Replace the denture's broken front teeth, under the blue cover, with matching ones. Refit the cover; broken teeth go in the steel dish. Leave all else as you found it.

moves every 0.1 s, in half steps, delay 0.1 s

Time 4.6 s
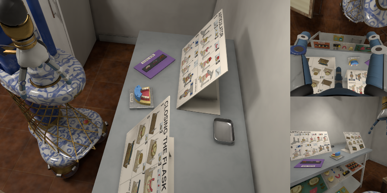C550 R417639381500600500556500583142t500418647i571541647m429541647e375585452

hold
B502500500
B508499500
B516498500
B523496500
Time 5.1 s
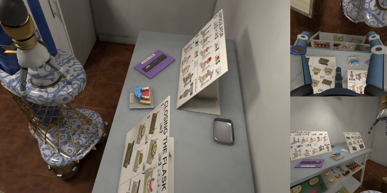C550 R418639380500600500556500583142t500418647i571541647m429541647e376585451

B530495500
B536494501
B541494501
B544494501
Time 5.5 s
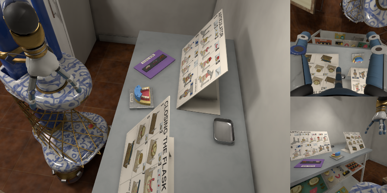C550 R430639369500600500556500583142t500418647i571541647m429541647e389585440

B546493500
B547493500
B546493501
B544494501
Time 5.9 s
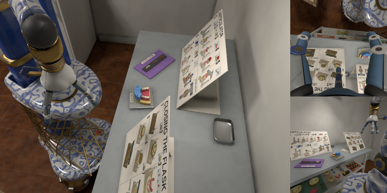C550 R444639357500600500556500583142t500418647i571541647m429541647e400585429

B540494500
B537495500
B530495500
B524496501
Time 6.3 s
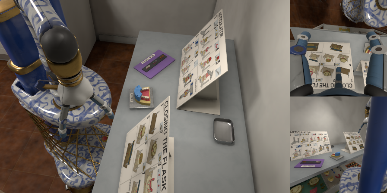C550 R457639346500600500556500583142t500418647i571541647m429541647e414585418

B516498500
B508499500
hold
hold
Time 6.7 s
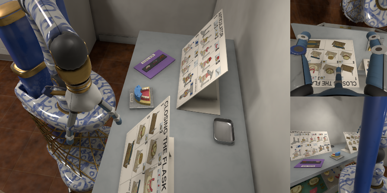C550 R461639342500600500556500583142t500418647i571541647m429541647e419585413

hold
hold
hold
R505506511t500503500i497499500m503499500
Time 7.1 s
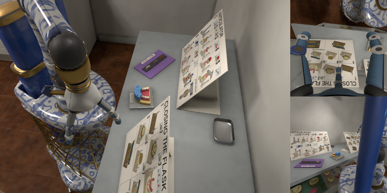C550 R461639342500600500556500583142t500418647i571541647m429541647e419585413

R511512526t500509500i493496500m507496500
R517520546500498500500t500512500i490494500m510494500
R526528562500496500500t500510500i491494500m509494500
R534538581500496500500t500507500i491495500m509495500
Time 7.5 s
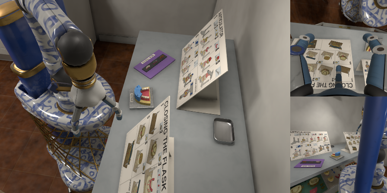C550 R465644351500600500554500584123t500430647i560535647m440535647e415585417

R540542594500496500500t500506500i491495500m509495500
R544546603500496500500t500505500i491495500m509495500
R543548604500494500500t500506500i491495500m509495500
R544548606502494499500t500507500i491495500m509495500
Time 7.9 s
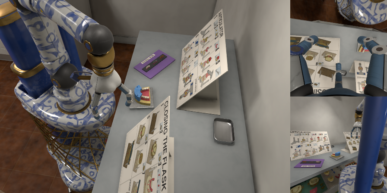C550 R473652370500600499552501585105t500437647i551530647m449530647e409586421

R544548606502496499500t500508500i491495500m509495500
R546548605502496499500t500508500i490494500m510494500
R546550605502494499500t500508500i490494500m510494500
R544552603502494499500t500508500i490494500m510494500
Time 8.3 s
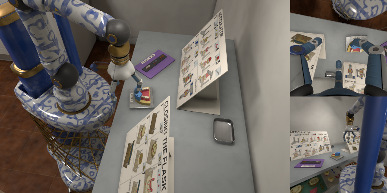C550 R484664395500600499549501587078t500448647i538522647m462522647e408586423

R544558599502494499500t500508500i495497500m505497500
R535564578t500510500i495497500m505497500
R525568558t500512499
R514560531t500503499i494496498m506496498
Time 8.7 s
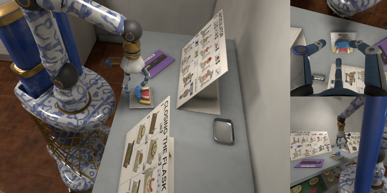C550 R491676411499600499546501589062t500458647i532519647m468519647e413586421

R507548514t500502500i499499500m501499500
R502530503t500501500i499499500m501499500
R500516500t500506499i496498499m505498499
Rt500502500i501501500m499501500
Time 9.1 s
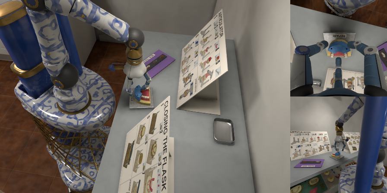C550 R492685415500600499546501589052t500463646i529516646m471516646e419585420

Rt500502500m498501500
hold
hold
R503510501502500499500t500502500i498499500m502499500
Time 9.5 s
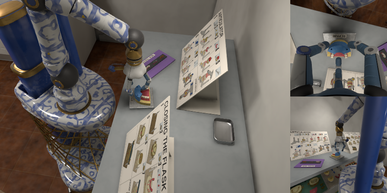C550 R492685414500600500546500589054t500465646i530518647m470517646e419585420

R504520502t500504500i496498500m504498500
R504522502t500504500
R504518502t500504500i496498500m504498500
R501514502t500504500i496497500m504498500
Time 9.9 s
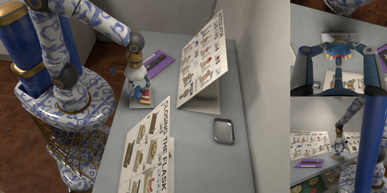C550 R493690415500600500546500589045t500470646i527515647m474515646e422585419

R500510500t500504500i496497500m504498500
Rt500504500i496497500m504498500
Rt500504500i496498500m504498500
Rt500504500i496498500m504498500
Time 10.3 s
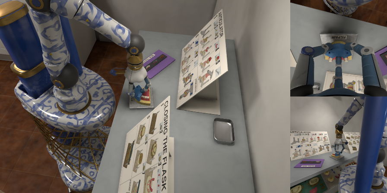C550 R493691415500600500546500589036t500474646i522513647m478513646e423585418

Rt500504500i496498500m504498500
Rt500504500i496498500m500499500
Rt500501500i497499499m502498499
R500498500t500504498i493496497m507496497
R500490500t500503498i494497497
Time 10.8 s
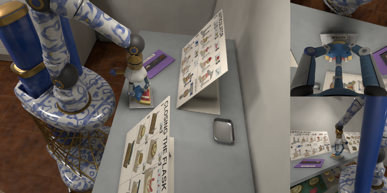C550 R493691415500600500546500589030t500477647i519511647m479512647e422585419

R500480500
R501468497i495498498
R502460492501502502500
R498460472t500504499m508496497
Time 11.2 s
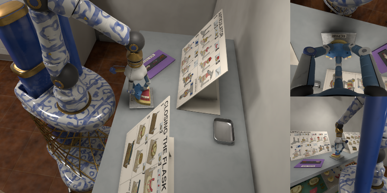C550 R493686415500600500547499589029t500477646i519510646m480512647e419585419

R498466451
R497482425i494498498
R497496407m507496497
R497516412
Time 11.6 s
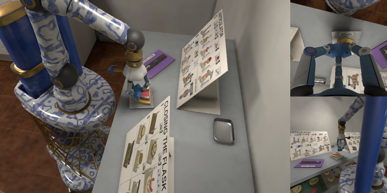C550 R492680405500600501547499588028t500478646i519510646m480512646e418585419

R496534427
R498554451
R498568472
R499562491
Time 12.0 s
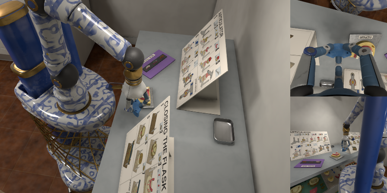C550 R491689388500600501547499588028t500478646i519510646m480512646e427586414

R499546498
R500528500
R500514500
R500504500i494499498
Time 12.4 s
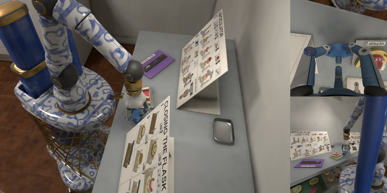C550 R491698387500600501547500588028t500478646i519510646m480512646e431586412

hold
hold
Rt500503499i495499498m505497498
R500498500t500501499i498500499m502499499
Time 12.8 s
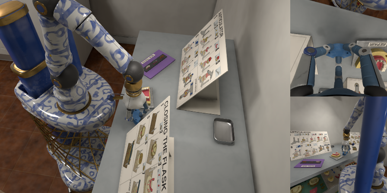C550 R491698387500600500547500588029t500478646i519510646m480512647e431586412

R500496500t500499500i501500500m499500500
R500492500t500498500i501500500m499501500
R500478500t500498500i502501500m499501500
R501462502t500497500i502502500m498501500
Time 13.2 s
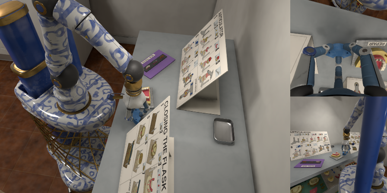C550 R491696387500600500547500588032t500476646i520511646m478513647e429586413

R503446515498502501500t500496500i505503500m497502500
R507440527498506501500
R508454529500524500500i503502500
R508474526502546499500t500499500
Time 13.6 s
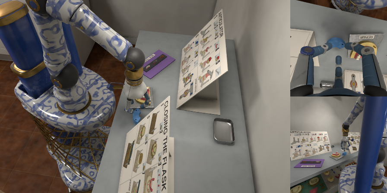C550 R492686391500600499551501586040t500472646i524513646m476514647e424586415

R508488529500558500500
R508490536500562500500
R511492541500562500500
R512494543502562499500
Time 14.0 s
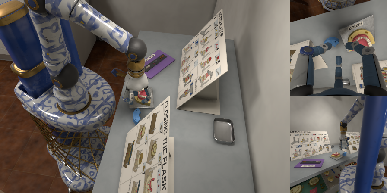C550 R494683399500600500585501553041t500471646i525514646m475514647e422585417

R512498538502562499500
R508500533500560500500
R507502532500550500500
R508506529500538500500
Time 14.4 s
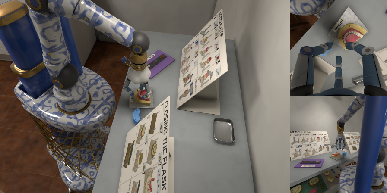C550 R497682407500600500599500513041t500471646i525514646m475514647e423585418

R505518525502522499500
R505528518
R502524511
R502514503
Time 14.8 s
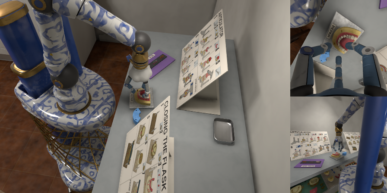C550 R498687411500600500600500503041t500471646i525514646m475514647e425586417

R500506500
hold
hold
R499510498t500502500i498499500m503498500
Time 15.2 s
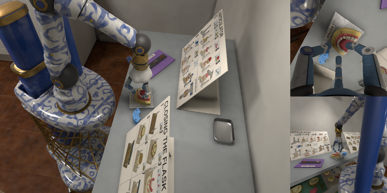C550 R498688411500600501600500503041t500471646i525514646m475514647e426586417

R498518497t500504500i496498500m505497500
R499520498
R499518498499498498500t500504500i496498500m505497500
R498512501t500504500i496498500m505497500
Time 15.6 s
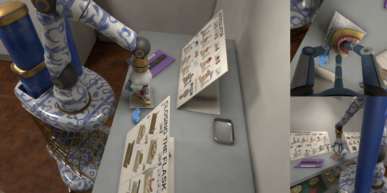C550 R498692411500600500600500504032t500476646i521512646m480512647e428586416

R500506500t500504500i496498500m505497500
R500502500t500504500i496498500m505497499
Rt500504500i496497500m505497499
Rt500504501i496497500m501500500
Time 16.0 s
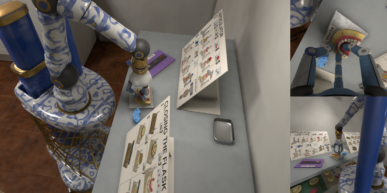C550 R498693411501600500600499504021t500481646i516510647m484508647e428586416

Rt500504501i496497500
Rt500505500i496498500
Rt500506500i495498500
Rt500506500i495498500
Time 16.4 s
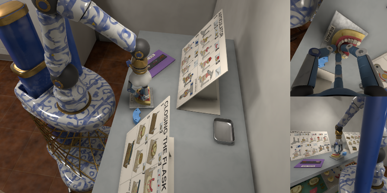C550 R498693411501600500600499504014t500487647i512507647m484508647e428586416

Rt500505500i495497500
Rt500506500i495497500
Rt500504500i500499500
Rt500503498i495496497m506497498
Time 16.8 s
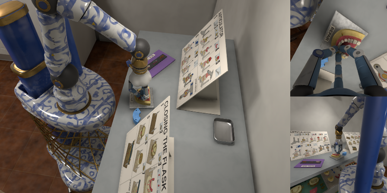C550 R498693411501600500600499504009t500492648i509506648m484509647e428586416

Ri495496496m506497497
hold
Rt500503498
hold
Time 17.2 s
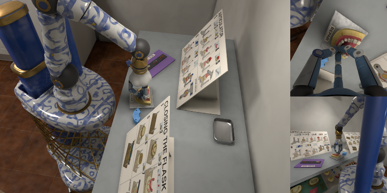C550 R498693411501600500600499504007t500491647i509506647m486507646e428586416

hold
R500488500
R502476499
R513460491
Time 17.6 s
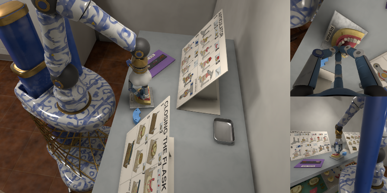C550 R498691411501600500600499504004t500492646i508506647m489506645e428586417

R528452481
R555456464498496497500
R583468448494490492500
R601478435495488489500
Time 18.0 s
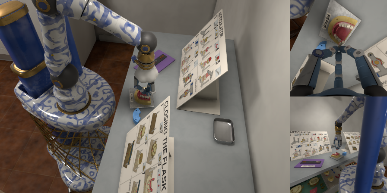C550 R509682404503600498600497507004t500492646i507506646m490506644e432586414

R609484432496488488500
R609486429495488489500
R611486428494490487500
R611486428495490486500
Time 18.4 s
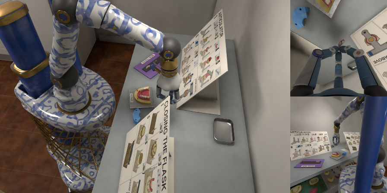C550 R529679390509599496598491515004t500492646i507506646m490506644e444590409

R614488429495488486500
R617492434494488487500
R620498441494488487500i497496498
R625506455495488486500
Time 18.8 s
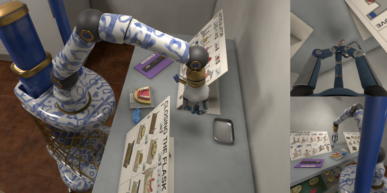C550 R557677374519598494595484525004t500492646i508506646m490506644e466603398

R623514466495488486500
R610522480494490487500
R591528491495492489500
R565542499497494492500
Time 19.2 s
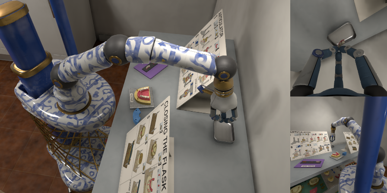C550 R579681369526596492592478532004t500492646i508506646m490506644e484622394

R543558502498496494500
R523554501
R507540500
R500520500
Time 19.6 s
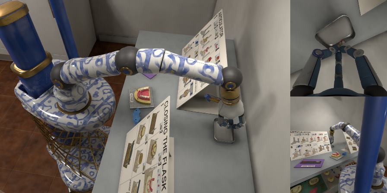C550 R585691369528596492591476534004t500492646i508506646m490506644e488629394

R500508500
hold
hold
R496512498
R494524495
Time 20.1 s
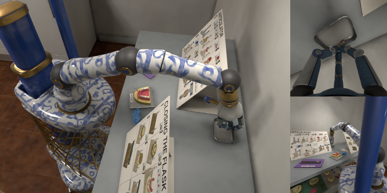C550 R585693369528596492591476534004t500492646i508506646m490506644e488628393

R494528495
R495528496
R496520498
R499512498i498496498
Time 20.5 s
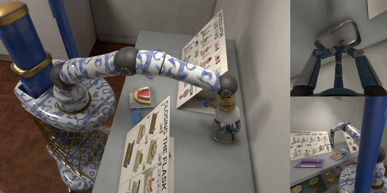C550 R584699368528596492591476534004t500492646i508506646m490506644e487628392

hold
hold
hold
Rt500502499i499498499
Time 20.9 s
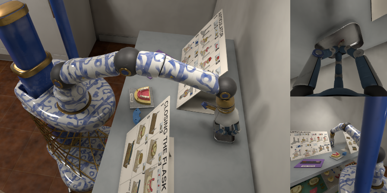C550 R584700367528596492591476534004t500492646i508506646m490506644e487628392

R501498502t500499500i499500500
R500496500i501500500m499501500
R500492500t500498500i502501500m498501500
R500478500t500498500i502501500m497502500
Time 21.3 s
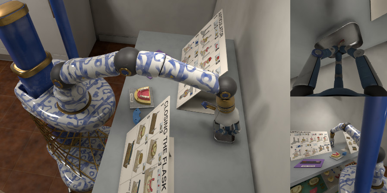C550 R584699367528596492591476534006t500490646i509507647m489506644e487628392

R498462501t500497500i503501500m497502500
R487442502t500490500i508504500m491505501
R469432504502502499500t500486500i512506500m487507502
R438434509504514502500t500488500m490506502
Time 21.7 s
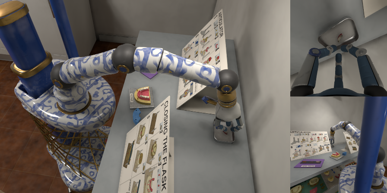C550 R582690368529595492591476534019t500483646i514509647m483510645e486625393

R411446513505526507500m495503501
R390458517506530508500m500500501
R379468522507530507500
R380476537507530507500
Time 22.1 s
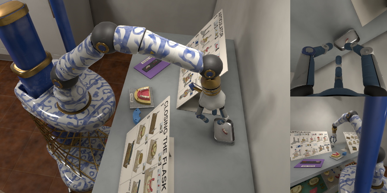C550 R559678372524597491596477514036t500474646i522513647m477513647e466603398

R389484557507532510500
R404492583507532510500
R420498599507532510500
R431500608508530509500
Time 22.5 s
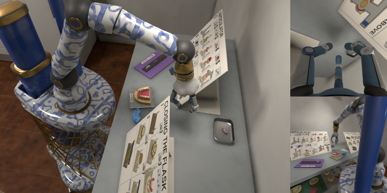C550 R539676388517598491598482490036t500474646i522513647m477513647e450592408

R435500610507530507500
R436502612507530507500
R437506614508530509500
R441510616508530509500
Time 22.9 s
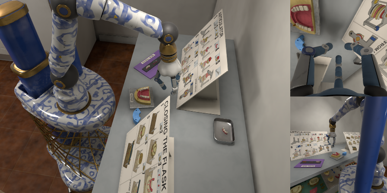C550 R525676412511599493594487468036t500474646i522513647m477513647e440588415

R447514617507530507500
R450516617507530507500
R451518616507530507500
R453522618507532507500
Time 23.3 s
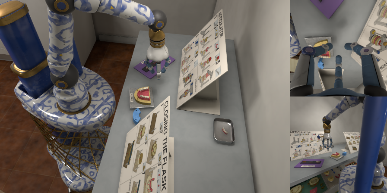C550 R514680438505600496585493447036t500474646i522513647m477513647e437587420

R456526613508532509500
R462538597507526507500
R469548575505518504500
R480550545
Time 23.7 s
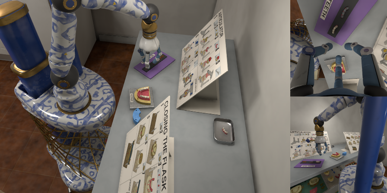C550 R506688458500600499573499432036t500474646i522513647m477513647e441589424

R492544520503502501500
R499530506
R500516500
R500506500
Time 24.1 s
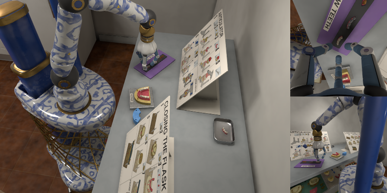C550 R505695461500600500573500431036t500474646i522513647m477513647e444590425

hold
hold
hold
R497508499t500505500i496497500m505497500
R496518498502502499500
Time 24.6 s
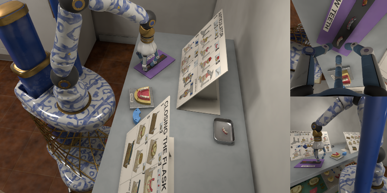C550 R505695461500600500573500431036t500474646i522513647m477513647e445590425

R497520499t500505500i495497500m505497500
R497516499500502500500t500505500i495497500m505497500
R499512498t500505500i495497500m505497500
R500506500t500505500i495497500m505497500
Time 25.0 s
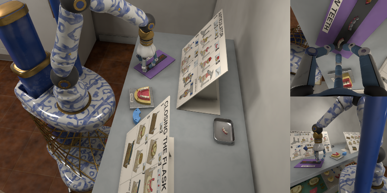C550 R504699461500600500572500430022t500481647i516509647m484509647e446590426

R500502500t500505500i495497500m505497500
Rt500505500i495497500m505497500
Rt500505500i495497499m505497499
Rt500505500i495497499m505497499
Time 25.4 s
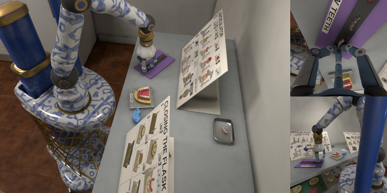C550 R504700461500600500572500430010t500487647i511507647m489506647e446591426

Rt500505500i495497500m505497500
Rt500501500i499500500m504498500
Rt500502499i498499499m501499499
Rt500504498i495497497m504498497
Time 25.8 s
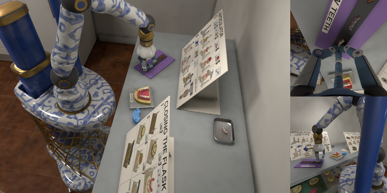C550 R504700461500600500572500430002t500491647i508505648m493504647e446590426

hold
Rt500504498i495496497m504498498
Rt500504498m499501500
hold
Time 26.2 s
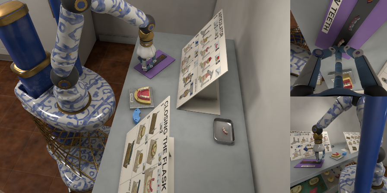C550 R504700461500600500572500430001t500491647i507505647m494504646e446590426

Ri496497498m499501500
Rm499501500
hold
Rm499500500
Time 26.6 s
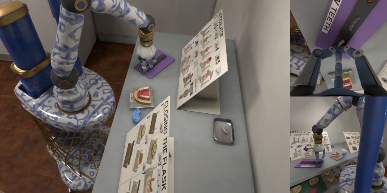C550 R504700461500600500572500430002t500492647i507505647m492505647e446591426

Rm499500500
hold
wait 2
R500488500m492505499
R500474500
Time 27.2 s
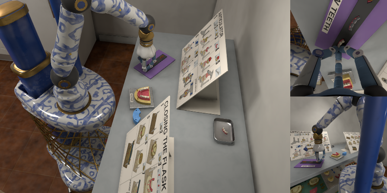C550 R504699461500600500572500430002t500492646i507505647m491505647e446590426

R500454493m491505500
R499440484m488507502
R494440467500492500500m487507502
R493448451500482500500m487507501
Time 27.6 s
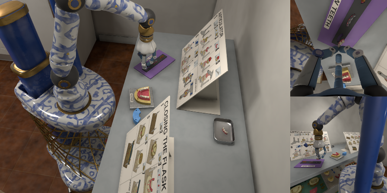C550 R504689459501600501572500431012t500492646i507505647m479512647e438588423

R490464429498466501500
R487478411498450501500
R486490395499444503500
R485494384499442503500
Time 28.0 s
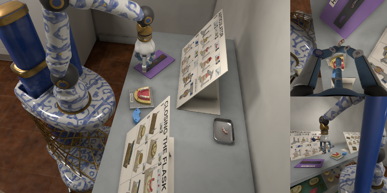C550 R502682443501600501589500454019t500492646i507505647m468518647e428586420

R487498390498442501500
R486500403498444501500
R489506418498454501500
R492512435498470501500
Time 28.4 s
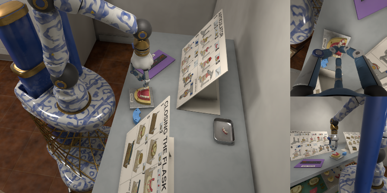C550 R499682420500600501600500494020t500492646i507506647m468518647e423585418

R495522455497486499500
R496528473497496499500
R499524488
R501514497
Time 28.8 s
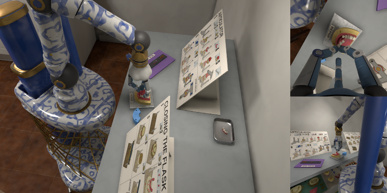C550 R498686411500600500600500503020t500492646i507506647m468518647e425586417

hold
hold
R500500500
hold
R500500500500498500500
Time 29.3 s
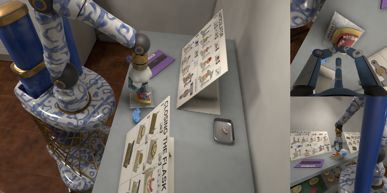C550 R498688411500600500600500503020t500492646i507506647m468518647e425586417

R500500500502494499500
R498500501503492498500
R497504499503490498500
R497508499503490498500
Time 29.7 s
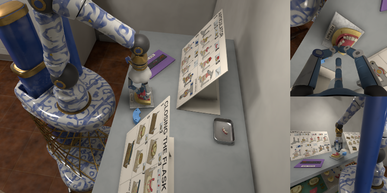C550 R497688411502600502600498509020t500492646i507506647m468518647e425586417

R499512498502492499500
R500514500
hold
hold
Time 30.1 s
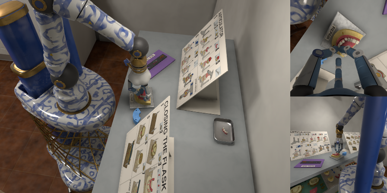C550 R497691411502600502599498512020t500492646i507506647m468518647e426586417

R500500500
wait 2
R500500500501502497500
hold
R497504499
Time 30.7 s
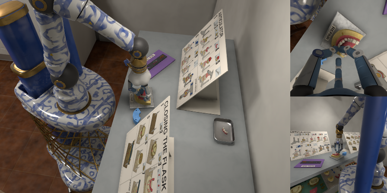C550 R497691411503600503599497512020t500492646i507506647m468518647e426586417

R497506499
R500506500
R500504500
R500504500
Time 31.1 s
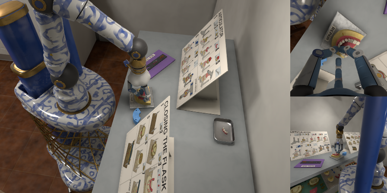C550 R497692411503600503599496511020t500492646i507506647m468518647e426586417

hold
R500502500
hold
hold
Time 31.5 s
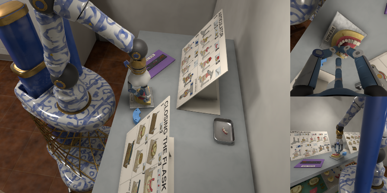C550 R497693411503600503599496511020t500492646i507506647m468518647e426586417

hold
Rt500502499i498498499m493504500
R500500500t500499500i499500500m500501500
Ri501500500m501500500
Rt500498500i502501500m501499500
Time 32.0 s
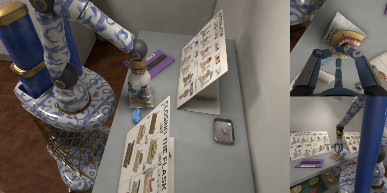C550 R497693411503600503599496511023t500491647i507506647m466520647e426586417

R500498500t500498500i503501500m499500500
Rt500497500i503502500m497501500
R500496500t500488500i511506500m494504500
R500492500t500481500i517509500m490506499
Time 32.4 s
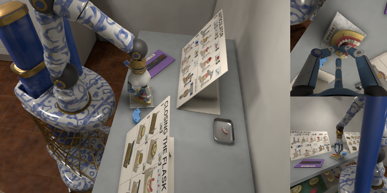C550 R497692411503600503599496511026t500489647i509507647m466519647e426586417

R500480500t500480500i519509500m489507499
R499470496m493504499
R496468483500496500500m498501500
R493472473498490501500t500498500m502499500
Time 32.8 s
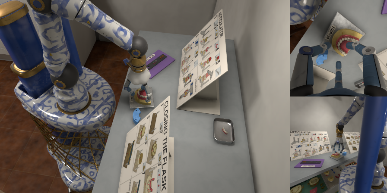C550 R497688411503600503599496511062t500467647i528516647m455526647e424586417

R492482471498474501500t500499500m503498500
R493490473498458501500m504498500
R493496468498448501500m504498500
R491498462498444501500m504498500
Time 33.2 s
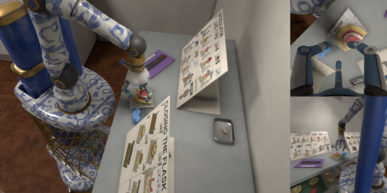C550 R496684405503600502596497529063t500465647i530517647m457525647e421585417

R489498456497442502500m504497500
R489500456497442502500m504497500
R491504462497442502500m504497500
R491506470498444501500m504498500
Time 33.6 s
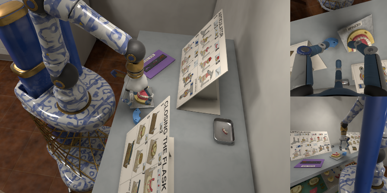C550 R493684395501600501571498570059t500465647i530517647m462521647e422585416

R491510470498456501500m505498500
R493518468498470501500m505498500
R495528475498484501500m504498500
R494532485
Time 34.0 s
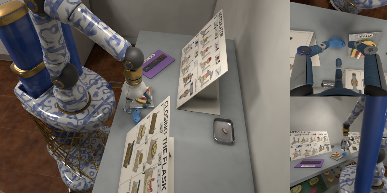C550 R492687389500600501549500587056t500465647i530517647m467519647e424586415

R498524494499500498500
R499516498m501499500
hold
hold
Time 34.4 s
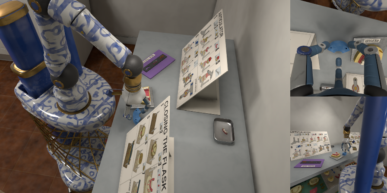C550 R491692387500600500547500588054t500465647i530517647m469518647e427586414

hold
R503510501500504500500t500505500i495497500m505497500
R503522501500508500500
R503526501500508500500t500505500i495497500m505497500
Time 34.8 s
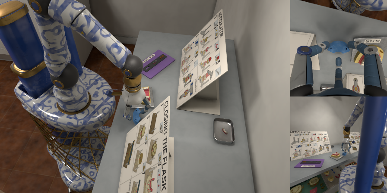C550 R491694387500600500549500587049t500468647i528516647m472516647e428586414

R501522502500506500500t500505500i495497500m505497500
R501516502t500505500i495497500m505497500
R500510500t500505500i495497500m505497500
Rt500505500i495497500m505497500
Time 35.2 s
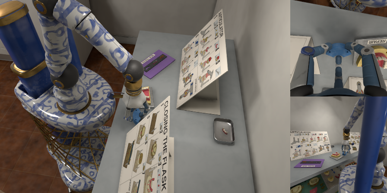C550 R492698388500600500552500585037t500473647i523513647m477513647e430586413

Rt500505500i495497500m505497500
R500500500t500503500i499499500m501500500
Rt500503498i495497497m505497497
Rt500505497i491496495m509495495
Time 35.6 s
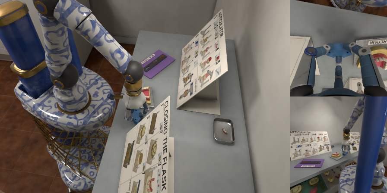C550 R491698387500600500552500585030t500477647i520511648m480512648e431586413

Rt500503498i494497497m506496497
R500498500i495498498
R500488500i495499499
R500474500m506497498
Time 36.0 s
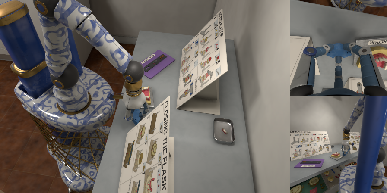C550 R491698388500600500552500585029t500477646i519510646m480511647e430586413

R501456504
R501440512
R502436530500498500500
R502440549500496500500t500504499i494498498
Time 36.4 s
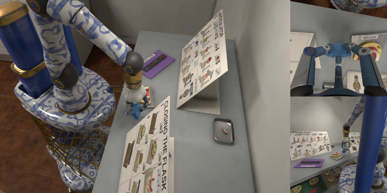C550 R492686391500600500552500586029t500477646i519511647m480511647e423585415

R503456571500492500500i493498497m508496497
R502474584500490500500t500505499i493497497
R504492583501492502500t500505498
R504506573501494502500
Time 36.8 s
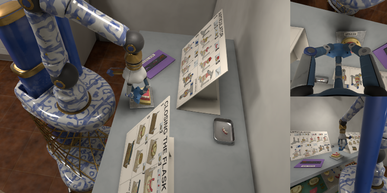C550 R492680405501600499547500588028t500478646i519510647m480511647e417585418

R503520547
R501526526502498499500
R500522510t500503499i494498498m507496497
R499514503t500502499i495499498m506497498
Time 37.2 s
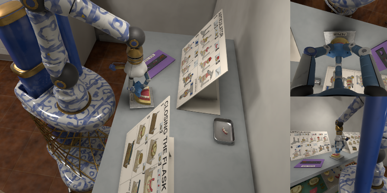C550 R493684415500600500545500589028t500478646i519510647m480511647e419585418

hold
hold
hold
R500500500500498500500
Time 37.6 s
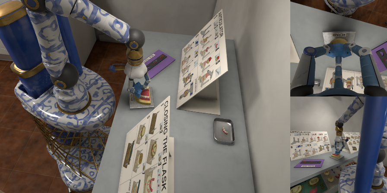C550 R493685415500600500545500589029t500478646i519511647m480511647e419585418

R501504502501496497500
R499508503
R498510501499498498500m507496497
R500510500
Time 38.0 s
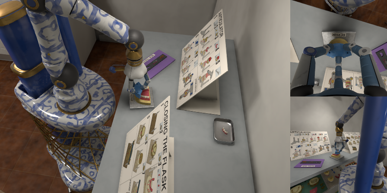C550 R493687415502600500543499590029t500477646i519511647m480511647e419585418

R500510500
R500510500
R500510500
R500510500
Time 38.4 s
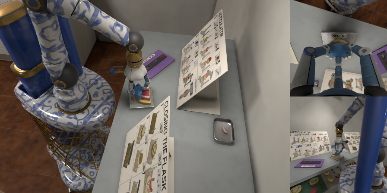C550 R493689415502600500543500590029t500477646i519511646m480511647e420585418

R500510500
R499510498
R499508498
R500504500
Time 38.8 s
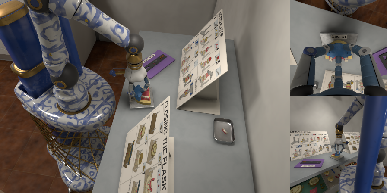C550 R493691415502600500543500590029t500477646i519511646m480511647e422585418

hold
Rt500503499m508496497
R500500500t500504499i494498498
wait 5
R500500500t500502499i497499499m504498498
R500498500t500501500i499500500m501500500
R500496500t500499500i501500500m499500500
R500492500t500498500i501501500m499501500
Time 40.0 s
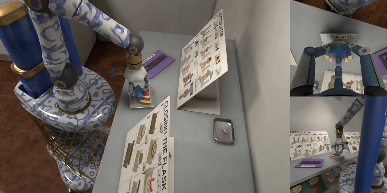C550 R493691415502600500543500590031t500477646i520511647m479512647e421585418

R500478500t500497500i502501500m498501500
R497458499t500497500i502502500
R486434500t500492500i507505500m494504500
R470416502t500488500i512507500m490506500
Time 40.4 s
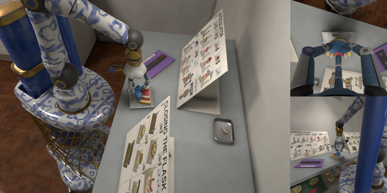C550 R492682415502600500543499590038t500472646i523513647m476513647e416585419

R448410502t500484500i515509500m486508500
R434414499t500483500i516509500m484509500
R428424498t500488500i512507500m488507500
R431434502t500493500
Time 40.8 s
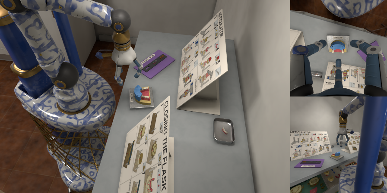C550 R479664415503600500543499590077t500453647i540523647m460523647e396588421

R448452502
R464470501
R483486500
hold
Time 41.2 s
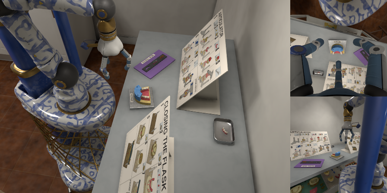C550 R470656416503600500543499591083t500450647i543525647m457525647e387592422

hold
hold
hold
hold
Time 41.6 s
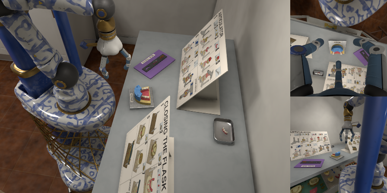C550 R470656416502600500543499591083t500450647i543525647m457525647e387591422

hold
hold
hold
hold
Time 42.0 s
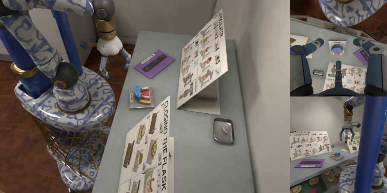C550 R470656416502600500543499591083t500450647i543525647m457525647e387591422

hold
hold
hold
hold
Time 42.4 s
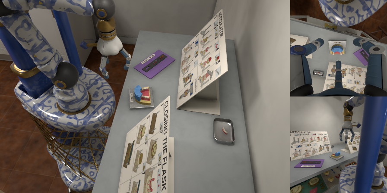C550 R470656416502600500543499591083t500450647i543525647m457525647e387591422

done
